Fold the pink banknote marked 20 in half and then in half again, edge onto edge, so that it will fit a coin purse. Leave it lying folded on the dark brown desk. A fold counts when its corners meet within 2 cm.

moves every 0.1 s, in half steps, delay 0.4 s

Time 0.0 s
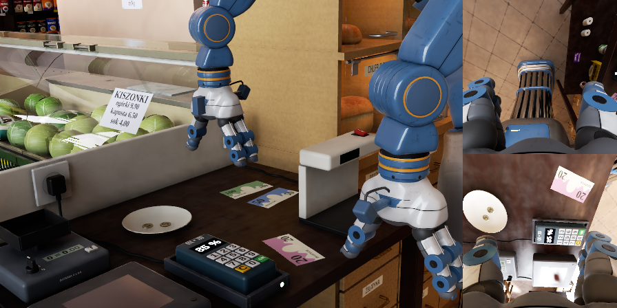C516 R491571505500600500570500429115t500428616i515570617m485570617e546464518 L550586415500600500430500571115t500572616i515429617m485429617e600474426

hold
R509508499500502500500t500505500i500494500m500494500
R523522499500506500500t500511500i500488500m500488500
R535538498500508500500t500511500
R544548497500510500500t500510499i500490499m500490499
R550554495500512500500t500510499i500490499m500490499
R553554496500514500500t500511500i500489500m500489500
R553554496500514500500t500511500i500488500m500488500
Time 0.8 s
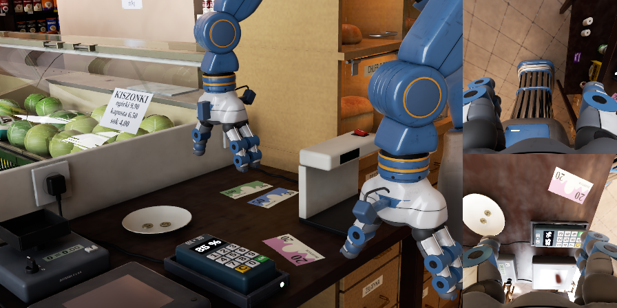C516 R495576504500600500567500426101t500437617i515561618m485561618e546464518 L550586415500600500430500571115t500572616i515429617m485429617e600474426

R551554497500512500500t500512500i500489500m500489500
R551554497500512500500t500503500i500498500m500498500
R552556494500512500500t500511499i500491499m500491499
R553556496500512500500t500503500i500497500m500497500
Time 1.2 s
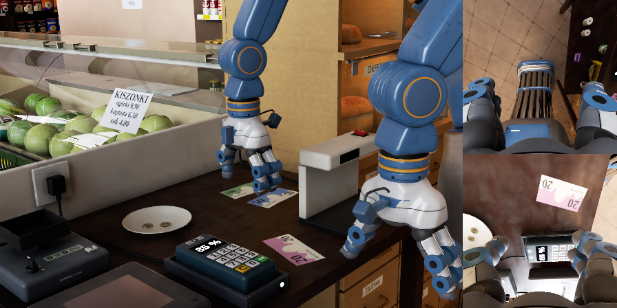C516 R506588503500600500559500420079t500448616i515550617m485550617e543467515 L550586415500600500430500571115t500572616i515429617m485429617e600474426

R551554497500514500500t500507499i500494499m500494499
R544546497500512500500t500499500i500499500m500499500
R535536498500508500500t500499500
R522520500
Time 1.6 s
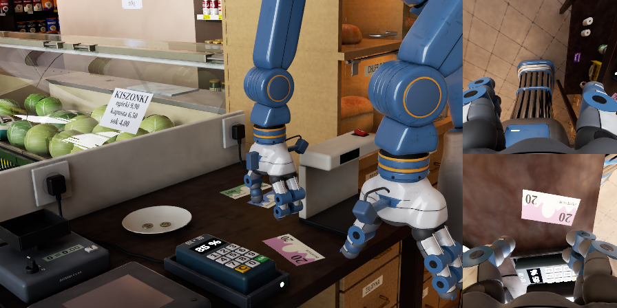C516 R518601503500600500552500414062t500457616i515542617m485542617e538472509 L550586415500600500430500571115t500572616i515429617m485429617e600474426

R507508500500502500500
Ri500501500m500501500
hold
hold
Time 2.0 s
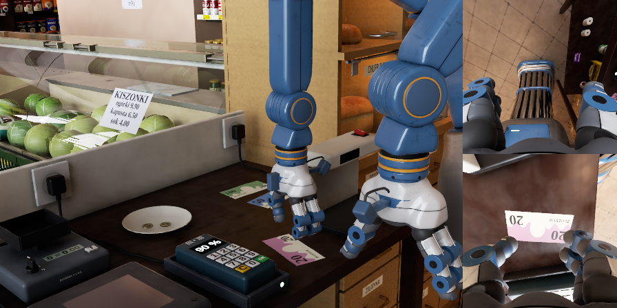C516 R525609502500600500546500411061t500457616i515541617m485541617e534478502 L550586415500600500430500571115t500572616i515429617m485429617e600474426

R499516503
R498544504
R498548504
R499528503
R501512502
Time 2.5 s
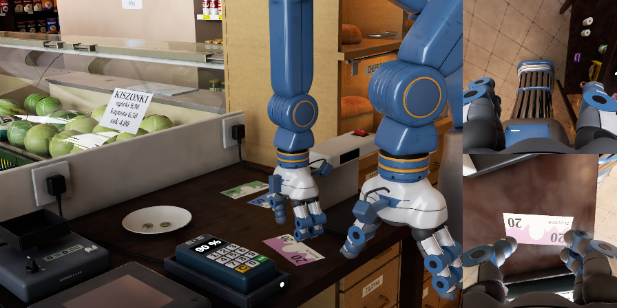C516 R525610502500600500545500411062t500457616i515541617m485541617e533479502 L550586415500600500430500571115t500572616i515429617m485429617e600474426

R502510499 L503498501
R500508500
hold
hold
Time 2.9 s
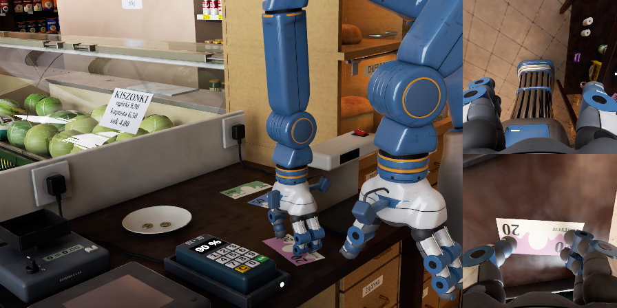C516 R525618503500600500545500411062t500457616i515542617m485542617e530486501 L549586415500600500430500571115t500572616i515429617m485429617e600474426

Rt500503500i500497500m500497500
Rt500505500i500495500m500495500
hold
Rt500505500i500495500m500495500
Rt500505500i500496500m500496500
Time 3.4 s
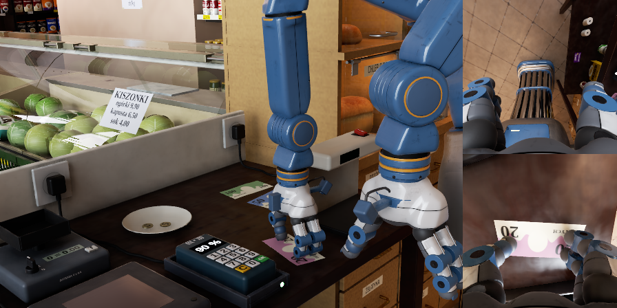C516 R525618503500600500545500411062t500457616i515542617m485542617e529487501 L550586415500600500430500571115t500572616i515429617m485429617e600474426

Rt500505500i500496500m500496500
Rt500502500i500499500m500499500
R502506499499500498500t500505499i500497500m500497500
Rt500509498i500494499m500495499
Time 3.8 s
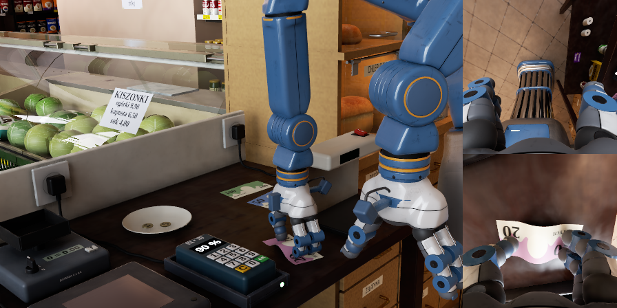C516 R525618503500600500545501411055t500460616i515538617m485538617e529487500 L550586415500600500430500571115t500572616i515429617m485429617e600474426

hold
R500504500i500495499m500495499
R500498500t500506499i500495499m500495499
R500494500m500495500
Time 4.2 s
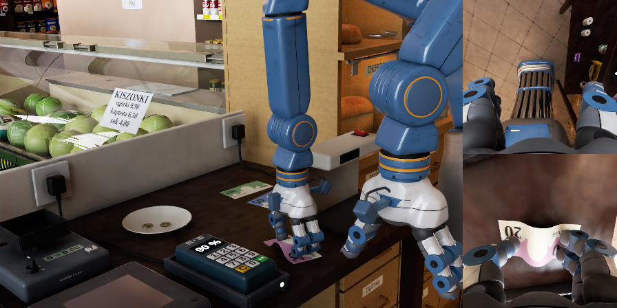C516 R525618503500600500545501411048t500463615i515534617m485534617e529487500 L550586415500600500430500571115t500572616i515429617m485429617e600474426

R501490502t500504500i500496500
R500488500t500503500m500496500
R500488500t500503500i500496500m500496500
R502488499t500503500
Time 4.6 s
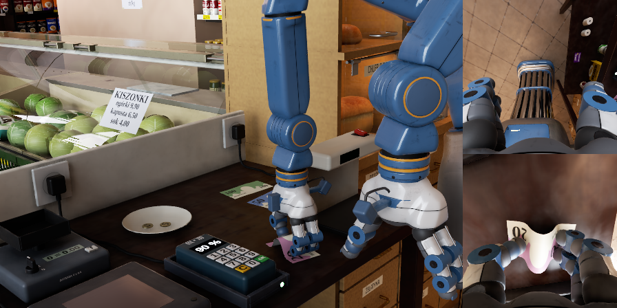C516 R525618503500600500545500411035t500471614i515529616m485529616e529487501 L550586415500600500430500571115t500572616i515429617m485429617e600474426

R502488499t500503499i500496499m500496499
R500486500t500503499
R501486502t500503499i500497499m500497499
R501486502
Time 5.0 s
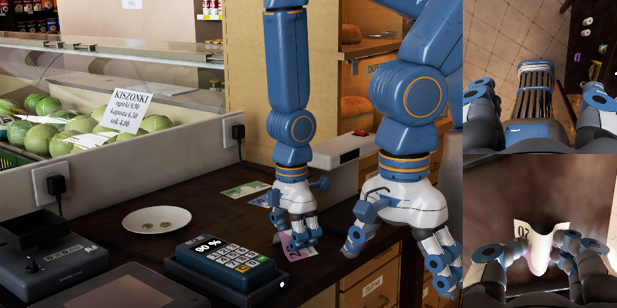C516 R525616503500600500545500411029t500474614i515525616m485525616e531484502 L550586415500600500430500571115t500572616i515429617m485429617e601474426

R500486500t500502500i500498500m500498500
R498488504501500502500i500498500
R485494517511500505500m500498500
R471498529518498509500t500502500i500498500
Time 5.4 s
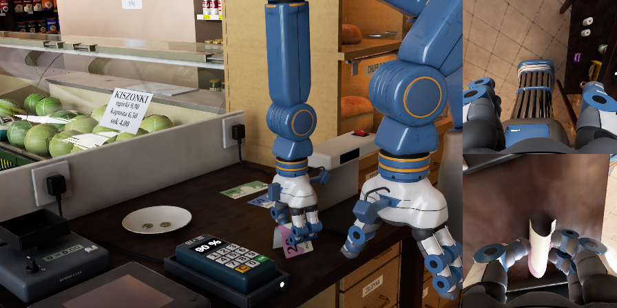C516 R525613503500600500545500411023t500477613i515523615m485522615e532481503 L550586415500600500430500571115t500572616i515429617m485429617e600474426

R466498532522498512500m500498500
R467498534522498512500i500498500
R467498534522498512500t500502500i500498500m500498500
R467498534522498512500i500498500
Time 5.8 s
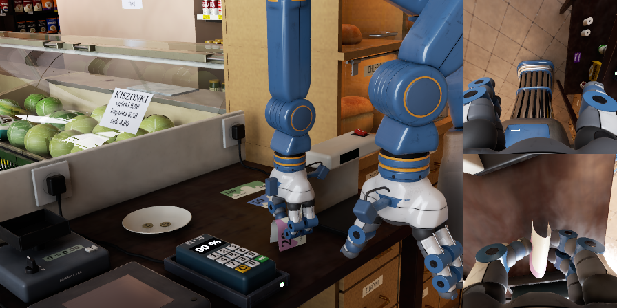C516 R522611506496600507546508411020t500478613i515521615m485521615e533480497 L550586415500600500430500571115t500572616i515429617m485429617e600474426

R467500534522498512500t500502500m500498500
R467500534523500513500i500498500
R466498535523498513500t500502500m500498500
R467498534522498512500i500498500
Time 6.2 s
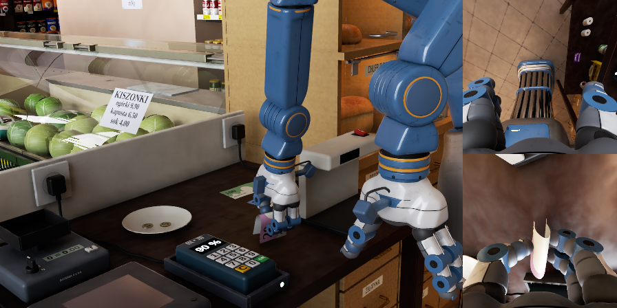C516 R514611514488596523546526415016t500480613i515519615m485519615e534485482 L550586415500600500430500571115t500572616i515429617m485429617e601474426

R467500534522498512500t500502500m500498500
R467500534522498512500i500498500
R467500534522498512500t500502499m500498499
R472498531519498511500i500498499m500498499
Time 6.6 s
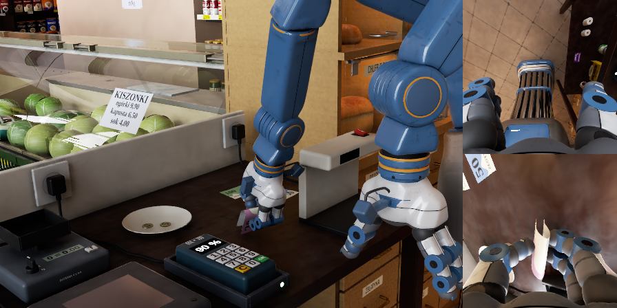C516 R507611521479590539543544421013t500482613i515518615m485518615e536494468 L550586415500600500430500571115t500572616i515429617m485429617e600474426

R485498517512500507500i500498499m500498499
R496500505t500501500
R500500500501500502500
Ri500499500m500499500
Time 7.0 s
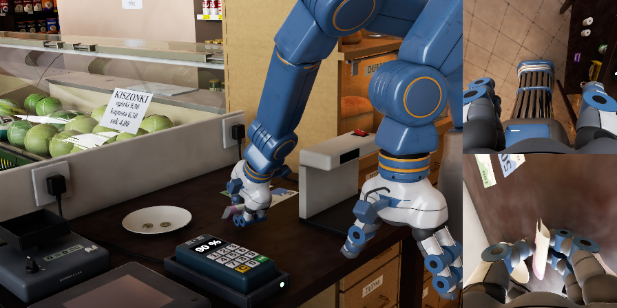C516 R499611528471580552540560431010t500484613i515516615m485516615e538506458 L550586415500600500430500571115t500572616i515429617m485429617e600474426

Rt500501500
hold
R503502501i500499500m500499500
R504510495496500498500t500501500
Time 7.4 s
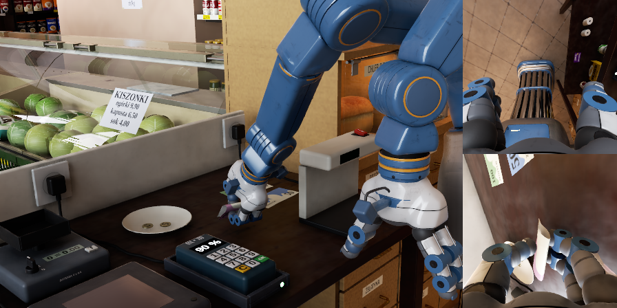C516 R499611529469579554539562432008t500484613i515515614m485515614e539508456 L550586415500600500430500571115t500572616i515429617m485429617e600474426

R506520491493500497500
R507524488493500497500i500499500m500499500
R508522487492500496500t500501500
R508514490487500492500i500499500m500499500
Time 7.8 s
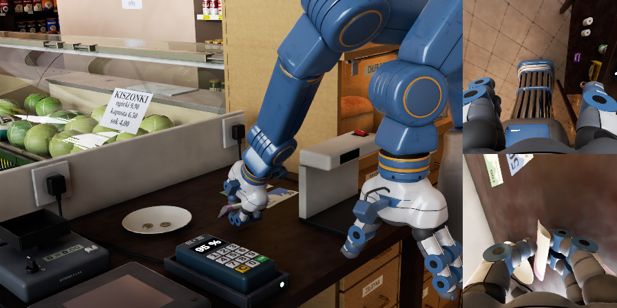C516 R499612528470579553539561431006t500485613i515514615m485514615e539508457 L550586415500600500430500571115t500572616i515429617m485429617e600474426

R506508491483500489500i500499500m500499500
R504504492481500489500t500501500
R504504492478500488500i500499500m500499500
R504504495475500488500
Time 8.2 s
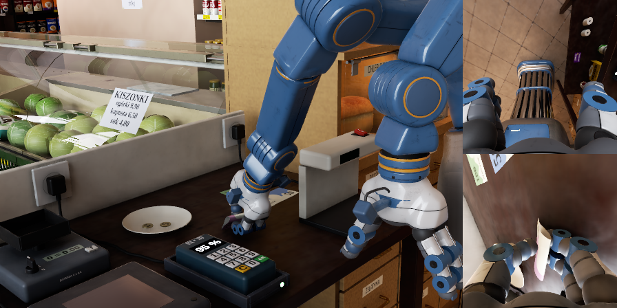C516 R501616526473584547541554427005t500486613i515513615m485513615e536507461 L550586415500600500430500571115t500572616i515429617m485429617e600474426

R502502496473500485500t500501500i500499500m500499500
R502502496473500485500
R502500496474500486500i500499500m500499500
R502500496475500488500t500499501i500501501m500501501
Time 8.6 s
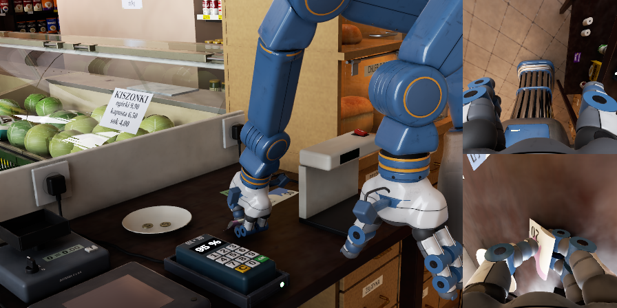C516 R502618524481593533546538419003t500487613i515513615m485513615e530497479 L550586415500600500430500571115t500572616i515429617m485429617e600474426

R502500496478500488500t500494502i500506502m500506502
R504502495479500487500t500491503i500508502m500508502e507502589
R504502492481500489500i500507502m500507502
R504500492482500491500t500491501i500509501m500509501
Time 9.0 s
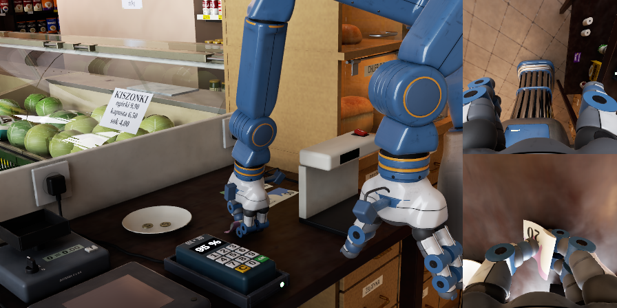C516 R502618523492599514549517414003t500487613i515512615m485512615e528490507 L550586415500600500430500571115t500572616i515429617m485429617e600474426

R504498495483500492500t500496501i500504501m500504501
R504498495484500491500t500491500i500508500m500508500
R504496495484500491500t500495500i500503500m500503500
R503496498482500491500t500492500i500505500m500505500
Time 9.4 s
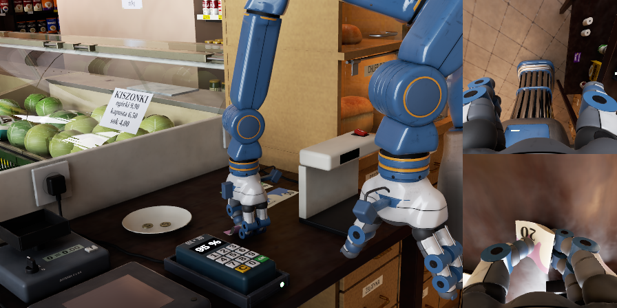C516 R503618522500600500549500413018t500479615i515520617m485520617e529491524 L550586415500600500430500571115t500572616i515429617m485429617e600474426

R499496503482500491500t500494500
R498496504482500491500t500495500
R499496503482500491500t500501500i500499500m500499500
R499498503488500493500
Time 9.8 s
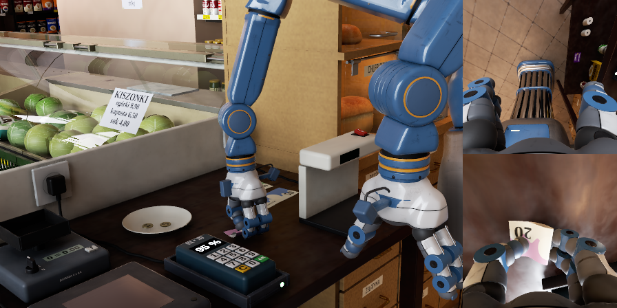C516 R503617521507599488549486414030t500472616i515525617m485525617e532494536 L550586415500600500430500571115t500572616i515429617m485429617e600474426

R498500504493500497500t500501501i500497500m500497500
R498500504496500498500t500504500m500497500
R499500506496500498500t500504500i500496500m500496500
R499502506496500498500t500504500
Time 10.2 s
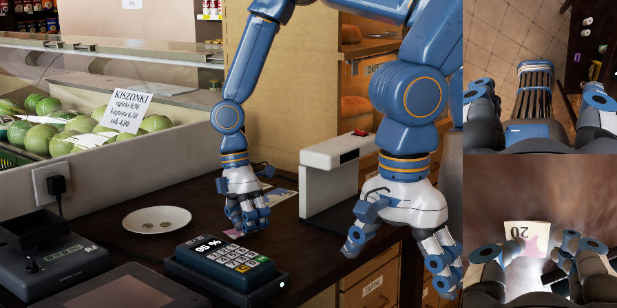C516 R503616522513596477548473416033t500470615i515526617m485526617e534498544 L550586415500600500430500571115t500572616i515429617m485429617e600474426

R499502506499500498500t500504500i500497500m500497500
R500504500513500506500t500500501i500499500m500499500
R501506497527500515500t500502499i500497499m500497499
R502508496532500519500t500501501i500498500m500499500
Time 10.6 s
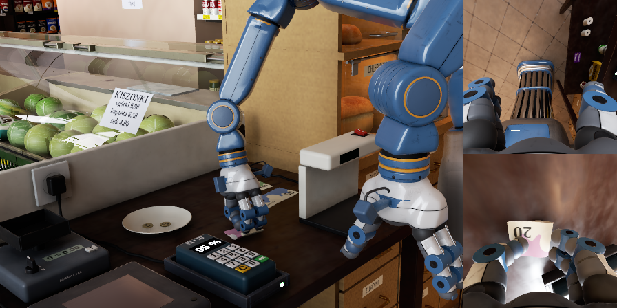C516 R502617523515595473547469417026t500474615i515523617m485523617e535499546 L550586415500600500430500571115t500572616i515429617m485429617e600474426

R502508499531500518500t500501500i500498499m500498499
R502506499526500514500t500503499i500497499m500497499
R502506499519500511500t500506497i500494497m500494497
R502508499518500509500t500505498i500495498m500495498
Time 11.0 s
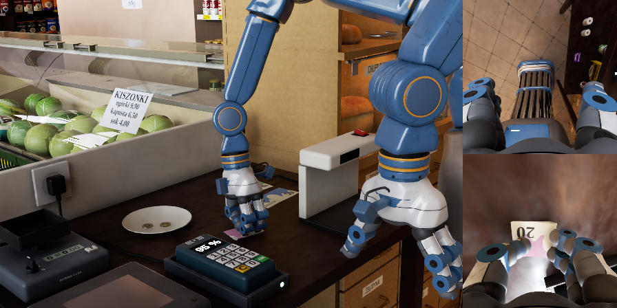C516 R502618523506599489549488414021t500477615i515521617m485521617e532494536 L550586415500600500430500571115t500572616i515429617m485429617e600474426

R502506499517500508500
R500504500t500501500
R498498501t500495503i500506503m500506503
R499476503496500498500i500508504m500508504
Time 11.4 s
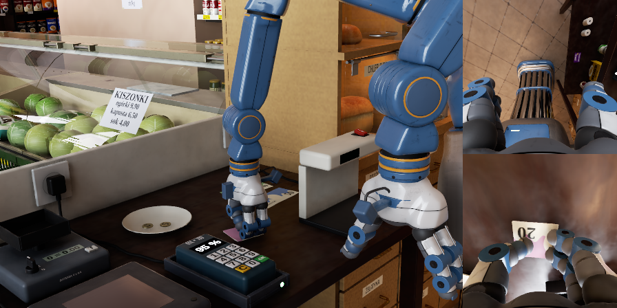C516 R503619522497600506550507413012t500482613i515516615m485516615e528491518 L550586415500600500430500571115t500572616i515429617m485429617e600474426

R501456502492502496500t500492502i500510503m500510503
R502456499489508495500t500491501i500509501m500509501
R502470496491516497500t500496500i500503500m500503500
R502476496492518496500t500493500i500507500m500506500
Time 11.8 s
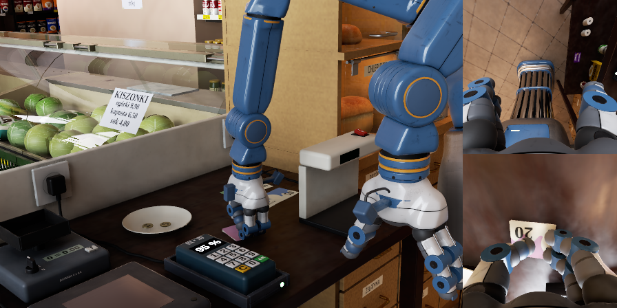C516 R503617522495600509549510414016t500480615i515518616m485518616e528489514 L550586415500600500430500571115t500572616i515429617m485429617e600474426

R501480494492526496500t500491500i500509500m500509500
R501488497494554499500
R502496499497584499500
R500500500500598500500
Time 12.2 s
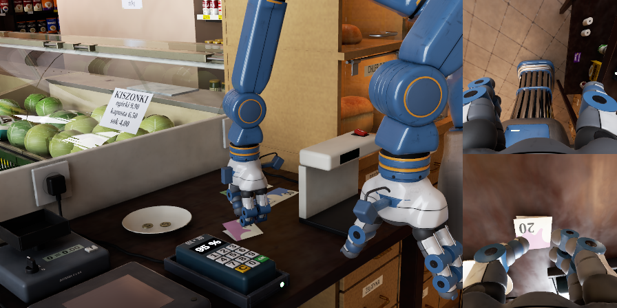C516 R503609521499600502541502409029t500473616i515525617m485525617e533483522 L550586415500600500430500571115t500572616i515429617m485429617e600474426

R500500500500602500500
R500500500500604500500
R501500502500600500500
R501498502500586500500
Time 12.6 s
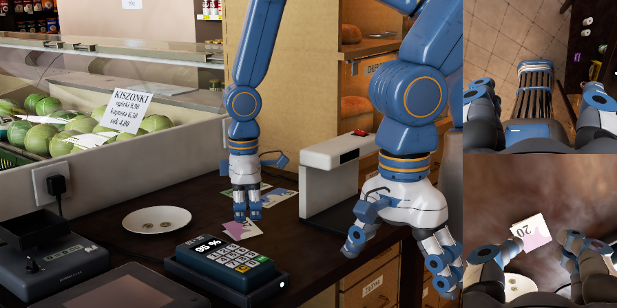C516 R503608521500600500485500401045t500465616i515533617m485533617e533482521 L550586415500600500430500571115t500572616i515429617m485429617e600474426

R500498500500566500500
R500500500500536500500
hold
hold
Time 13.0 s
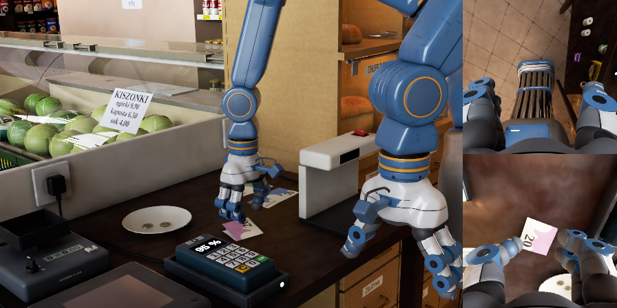C516 R503608521500600500422500437046t500465616i515533617m485533617e532482516 L550586415500600500430500571115t500572616i515429617m485429617e600474426

R501504502
R498532501500500500500
R494556502
R494546502
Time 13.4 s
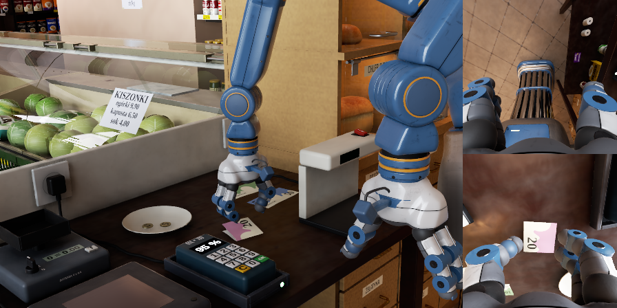C516 R503608521500600500413500451046t500465616i515533617m485533617e532482515 L550586415500600500430500571115t500572616i515429617m485429617e600474426

R498524501500500500500
R500512500
R500510500
hold
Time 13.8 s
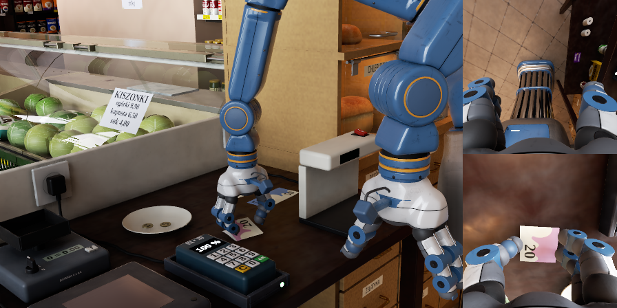C516 R502617521500600500413500451046t500465616i515533617m485533617e528489515 L549586415500600500430500571115t500572616i515429617m485429617e600474426

Rt500502500i500497500m500497500
Rt500508500i500492500m500492500
R501504502t500511500i500488500m500488500
Rt500512500i500489500m500489500
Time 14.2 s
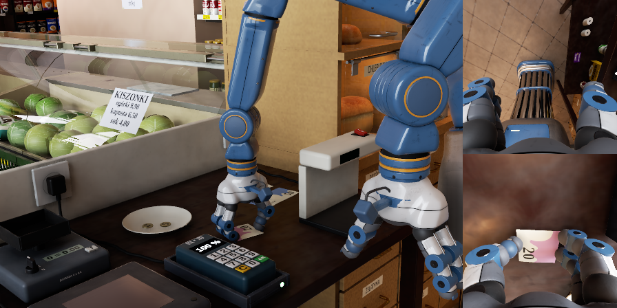C516 R502618521500600500413500451046t500465616i515533617m485533617e528491515 L550586415500600500430500571115t500572616i515429617m485429617e600474426

Rt500506500i500494500m500494500
Rt500505500i500495500m500495500
Rt500503499i500497499m500497499
Rt500509496i500493497m500493497
Rt500514493i500489494m500489494
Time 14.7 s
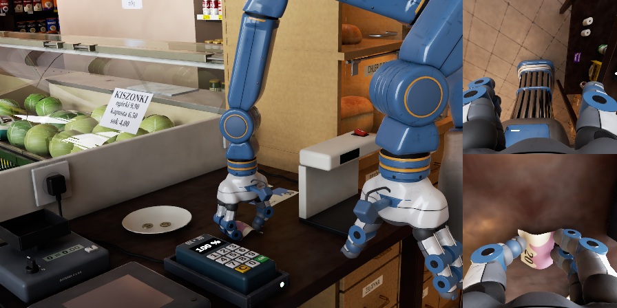C516 R502618522500600500413500451029t500473616i515524618m485524618e528491515 L550586415500600500430500571115t500572616i515429617m485429617e600474426

Ri500490495
Rm500493497
Rt500502500i500497500m500497500
Rt500499502i500500501m500500501
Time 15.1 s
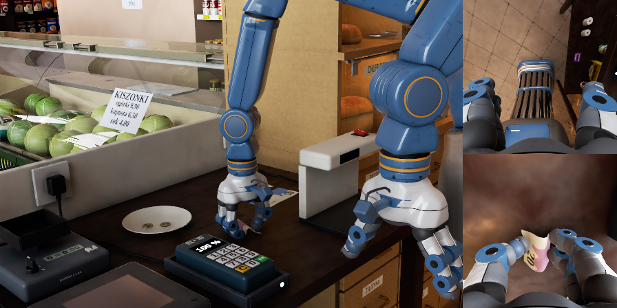C516 R502619521500600500413500451019t500478614i515519616m485519616e527492515 L550586415500600500430500571115t500572616i515429617m485429617e600474426

Rt500497503i500502502m500502502
Rt500497503
Rt500497502i500502502m500502502
Rt500497502i500502502m500502502
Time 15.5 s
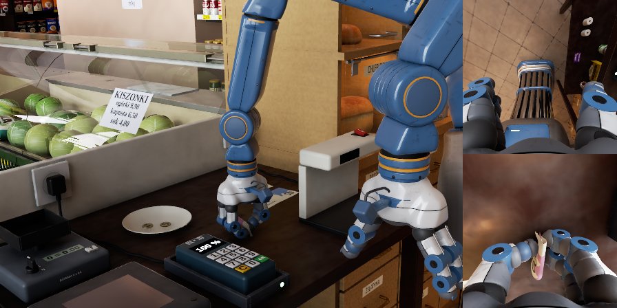C516 R502619521500600500413500451003t500486611i515512613m485512614e527492516 L550586415500600500430500571115t500572616i515429617m485429617e600474426

Rt500495502i500505502m500505502
R500500500t500493503i500508502m500508502
Rt500492502i500509501m500509501
Rt500492502i500507501m500508501
Rt500492502
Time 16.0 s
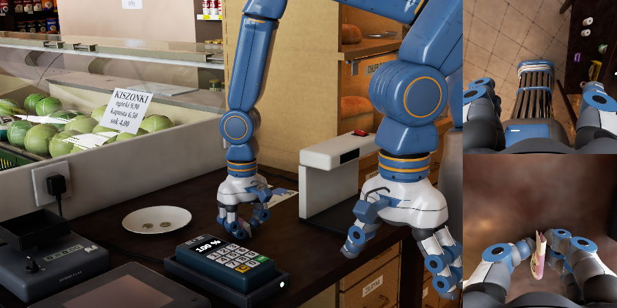C516 R502619521500600500413500451009t500483614i515515616m485515616e527492516 L550586415500600500430500571115t500572616i515429617m485429617e600474426

Rt500493502m500503501
Rt500493502
R501500502
R499494506
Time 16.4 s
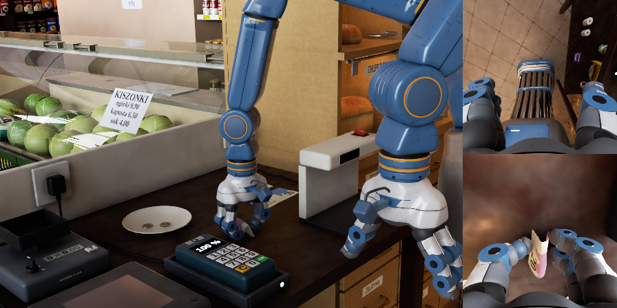C516 R502619521500600500413500451022t500478615i515522617m485523617e528491515 L550586415500600500430500571115t500572616i515429617m485429617e600474426

R498490508t500496502
R497486509t500501500
R497486507t500503499
R498492504
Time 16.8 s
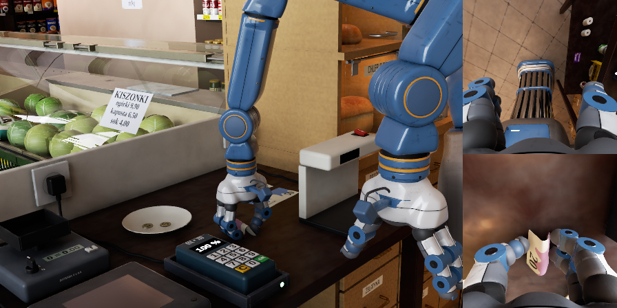C516 R502618522500600500413500451028t500472616i515523617m485524618e528491515 L550586415500600500430500571115t500572616i515429617m485429617e600474426

hold
hold
Rt500504500i500496500m500495500
Rt500510500i500495500m500494500
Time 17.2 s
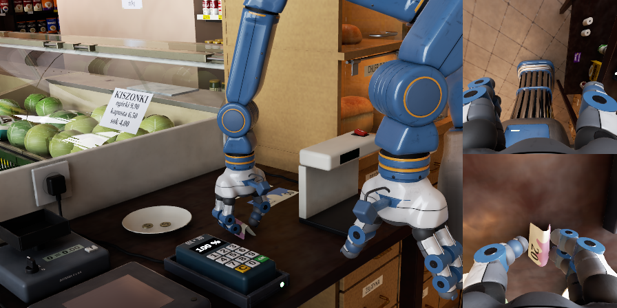C516 R501616523500600500413500451028t500473616i515523617m485524618e529489516 L550586415500600500430500571115t500572616i515429617m485429617e600474426

Rt500505500
Rt500505500i500495500m500494499
Rt500504500i500495500m500495499
Rt500503499i500498499m500498499
Rt500506497i500496498m500496498
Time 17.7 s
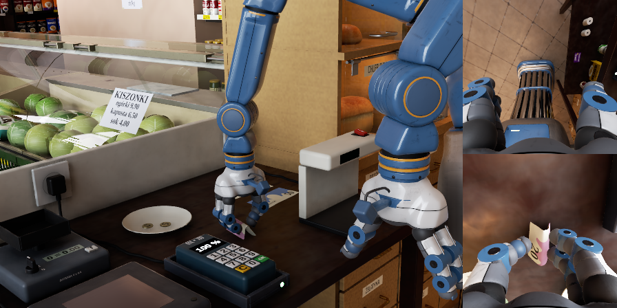C516 R501616523500600500413500451017t500480616i515520617m485520618e529489516 L550586415500600500430500571115t500572616i515429617m485429617e600474426

Rt500508496i500494497m500494497
hold
hold
Rm500497499
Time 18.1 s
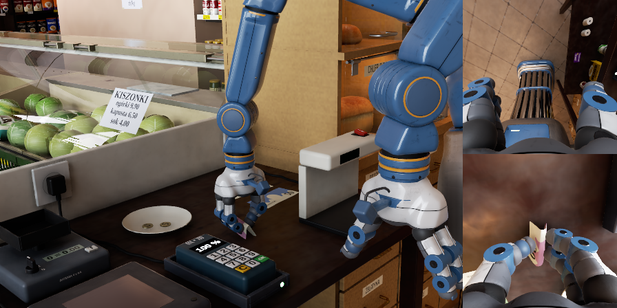C516 R501616523500600500413500451010t500483615i515516617m485516617e529489516 L550586415500600500430500571115t500572616i515429617m485429617e600474426

hold
hold
Rm500499500
Rt500499501i500500501
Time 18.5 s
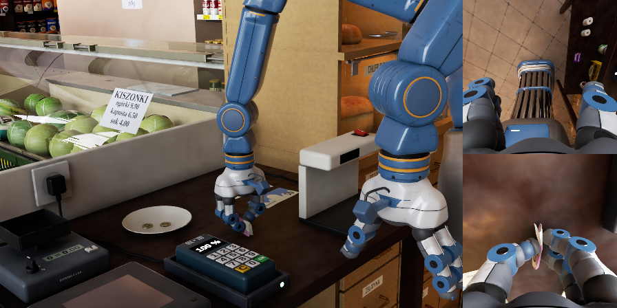C516 R501616523500600500413500451000t500489612i515512615m485512615e529489516 L550586415500600500430500571115t500572616i515429617m485429617e600474426

R500498500505500489500
R496498498510500479500i500501500
R494498494514500474500t500499501m500500501
R493496497517500474500t500498501i500501500m500501501
R494496499517500474500i500501501
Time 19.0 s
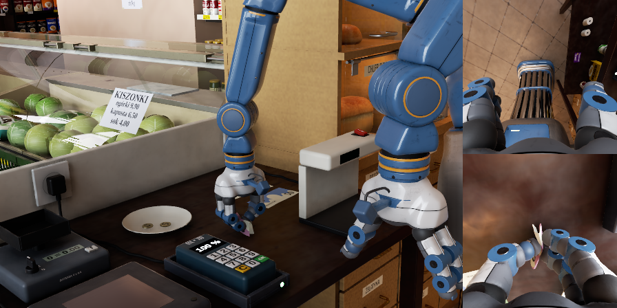C516 R501616523501600500413501451000t500489613i515512615m485511615e528490514 L550586415500600500430500571115t500572616i515429617m485429617e600474426

R496496498515500473500t500498501i500501501m500501500e489542452
R495500496515500473500i500501501
R492506496515500473500
R493508497516500470500t500499501m500501501
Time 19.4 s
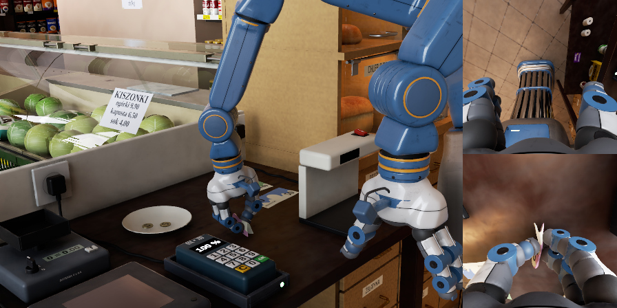C516 R499615522520597511415523452002t500488614i515513616m485512616e525496502 L550586415500600500430500571115t500572616i515429617m485429617e600474426

R494510499516500470500i500501500
R493510497517500472500
R495510496515500473500
R496506498505500489500t500499500
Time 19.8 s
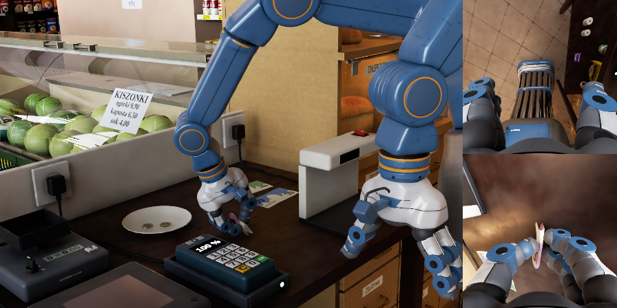C516 R498615521540589522422546456004t500486615i515514617m485513616e523509495 L550586415500600500430500571115t500572616i515429617m485429617e601474426

R499504498492500513500t500498500m500502500
R499504498485500524500i500504502m500504501
R498502497486500526500t500497500m500505501
R498500497486500526500t500498501i500505503m500505502
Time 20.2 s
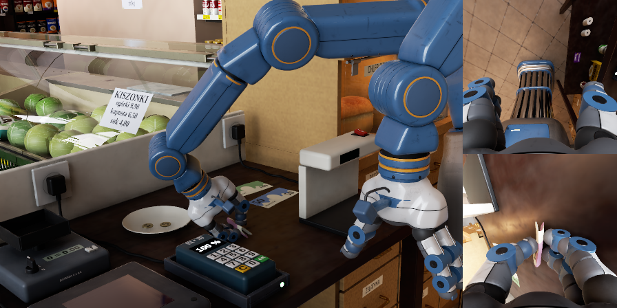C516 R496617521556576532434565463004t500485615i515512615m485512617e522523494 L550586415500600500430500571115t500572616i515429617m485429617e601474426

R496498498485500527500i500505502m500505501
R497498499486500526500i500505502m500505502
R497498499486500526500t500498500i500505501m500504501
R496500498485500524500i500503500m500502500
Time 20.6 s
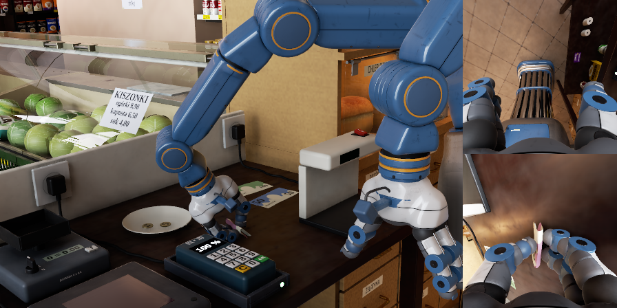C516 R496618520542587524424549457008t500483615i515514616m485514616e523510495 L550586415500600500430500571115t500572616i515429617m485429617e601474426

R497500499487500521500i500501500m500500499
R500502500489500519500t500497500i500502500m500502500
R499500498489500519500t500498500i500501500m500501500
R496492498493500514500t500496500i500504500m500504500
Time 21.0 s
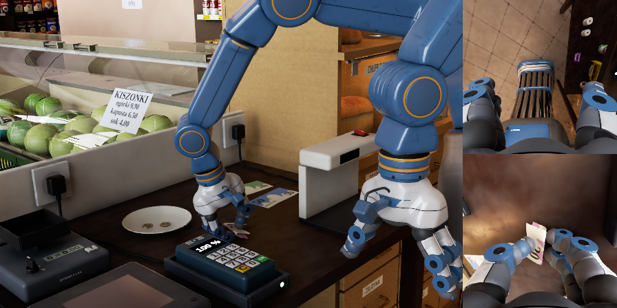C516 R495617520524596514416528453014t500482616i515518618m485518618e524500501 L550586415500600500430500571115t500572616i515429617m485429617e601474426

R489482495496500508500t500499500i500501500m500501500
R492474496496500505500t500496500i500503500m500504500
R497468499498500504500t500499500i500501500m500502500
R511472509498500504500t500497500i500503500m500504500
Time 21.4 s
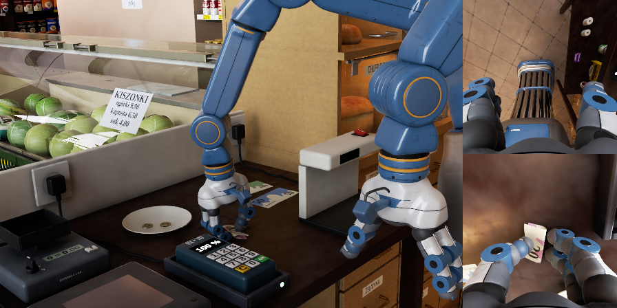C516 R495617520510599506413511451017t500479616i515520618m485519617e526495506 L550586415500600500430500571115t500572616i515429617m485429617e601474426

R523480520496500505500
R519490518t500498500
R507496507
hold
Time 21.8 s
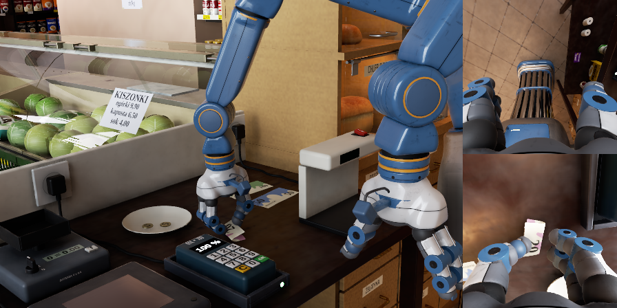C516 R494612519505600503413506451022t500477616i515522618m485522617e528489509 L550586415500600500430500571115t500572616i515429617m485429617e601474426

hold
R509502503504512495500
R517508508507522488500
R516516506507516488500
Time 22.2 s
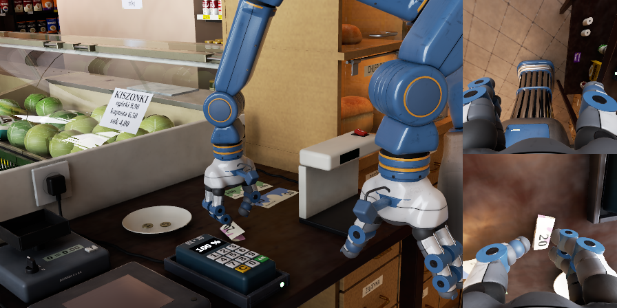C516 R497610522504600502413504451026t500475616i515524618m485524617e529487512 L550586415500600500430500571115t500572616i515429617m485429617e601474426

R511522505505504489500t500499500i500501500
R505522504503500491500
R503522501505500489500
R500522500506500487500
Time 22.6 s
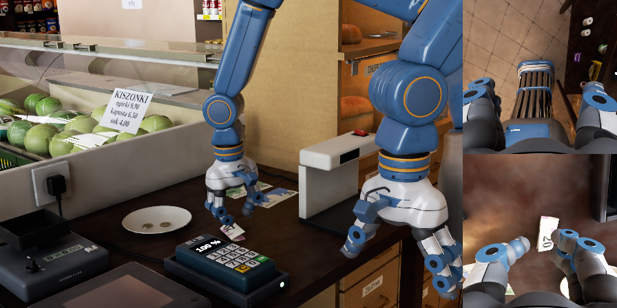C516 R499611523509599504409510460027t500475616i515524618m485524617e528489508 L550586415500600500430500571115t500572616i515429617m485429617e601474426

R499522498505500489500
R500514500
R504506502
R504488502496500508500i500503501m500502501
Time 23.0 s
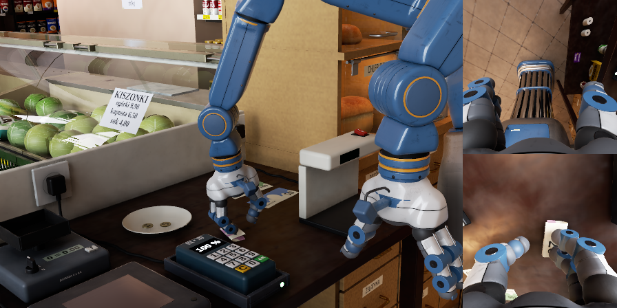C516 R500616523517598508410519461028t500474616i515524618m485524617e525496505 L550586415500600500430500571115t500572616i515429617m485429617e601474426

R503470501492500517500
R488460496492500520500i500502501
R474464493492500517500i500500501
R479480494495500511500i500499500
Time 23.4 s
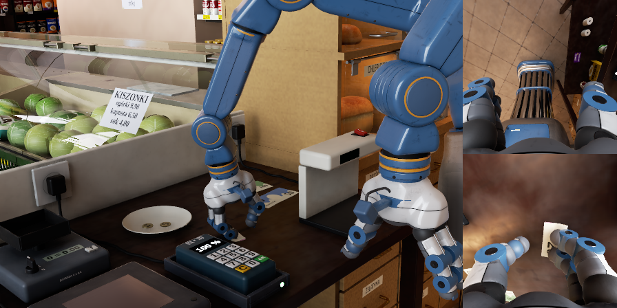C516 R499617523519598509410521461027t500474616i515523617m485523617e525496505 L550586415500600500430500571115t500572616i515429617m485429617e601474426

hold
hold
hold
R504486499t500498500i500503500m500503500
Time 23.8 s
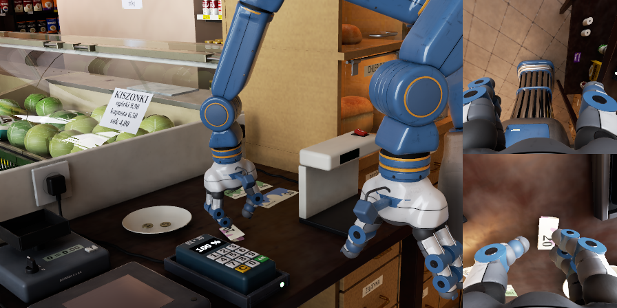C516 R496610522506600503408507460028t500474616i515525618m485524617e529488510 L550586415500600500430500571115t500572616i515429617m485429617e601474426

R508470497498500501500t500492500i500508500m500508500
R509454496498500504500t500487500i500514500m500514500e521458496
R512446497t500483500i500518500m500517500
R512442497499498503500t500481500i500520500m500520500
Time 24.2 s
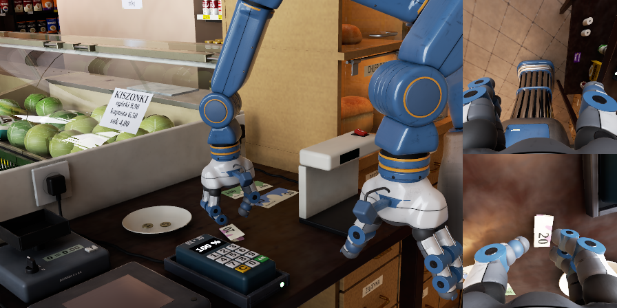C516 R496610522506600503408506460028t500474616i515524618m485525617e529487510 L550586415500600500430500571115t500572616i515429617m485429617e601474426

R512444497498498504500t500480500i500521500m500520500
R512444497498500504500t500480500i500521500m500521500
R512444497t500482500i500521500m500518500
R509454496499500503500t500482499i500516500m500517500
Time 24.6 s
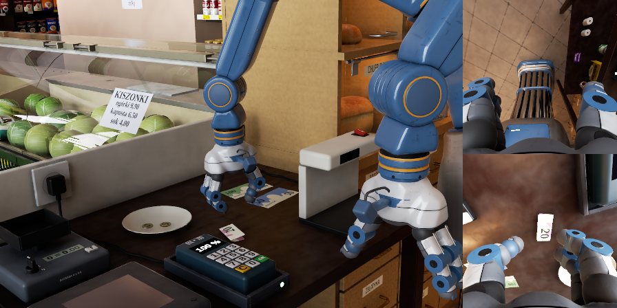C516 R498599521503600502408504460054t500461616i515537618m485537618e535477509 L550586415500600500430500571115t500572616i515429617m485429617e600474426

R508470497t500488500
R504484499i500507499m500507500
Rt500496499m500504499
hold
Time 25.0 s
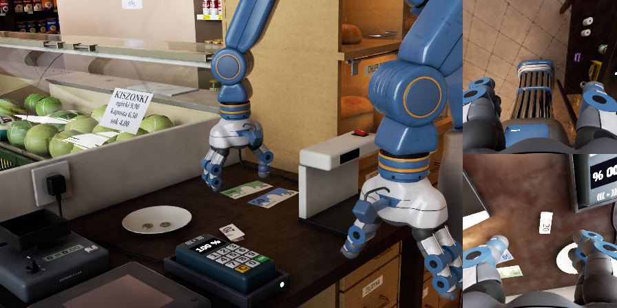C516 R501587520501600500408501460098t500439617i515561619m485559618e542467510 L550586415500600500430500571115t500572616i515429617m485429617e600474426

hold
hold
Rm500501500
hold
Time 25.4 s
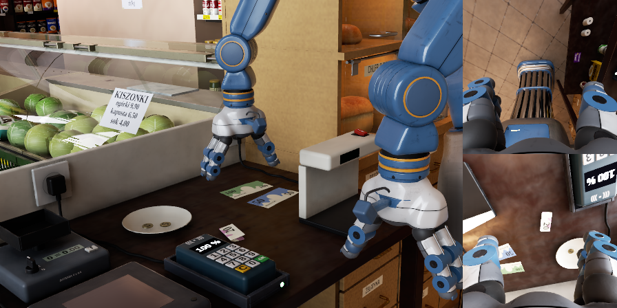C516 R502584520500600500409500460115t500429616i515570618m485569618e544466510 L550586415500600500430500571115t500572616i515429617m485429617e600474426

hold
hold
R500500500
hold
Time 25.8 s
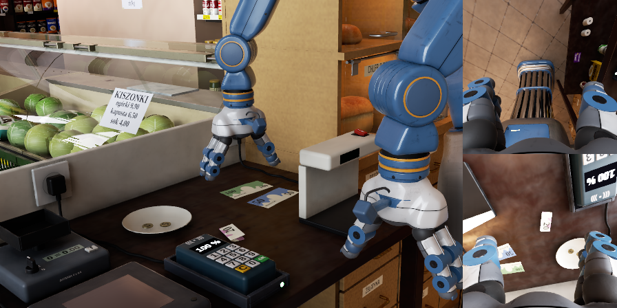C516 R501584520500600500409500460115t500428616i515571617m485571617e544466510 L550586415500600500430500571115t500572616i515429617m485429617e601474426

hold
hold
hold
hold
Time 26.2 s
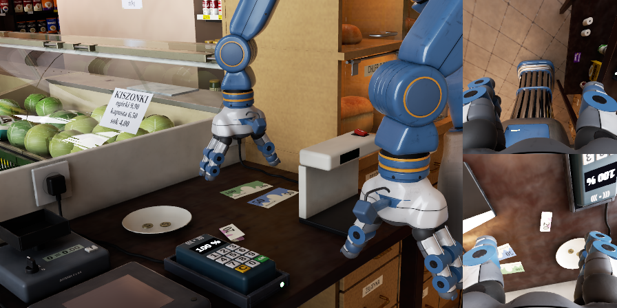C516 R501584520500600500409500460115t500428615i515571617m485571617e544466510 L550586415500600500430500571115t500572616i515429617m485429617e601474426

done
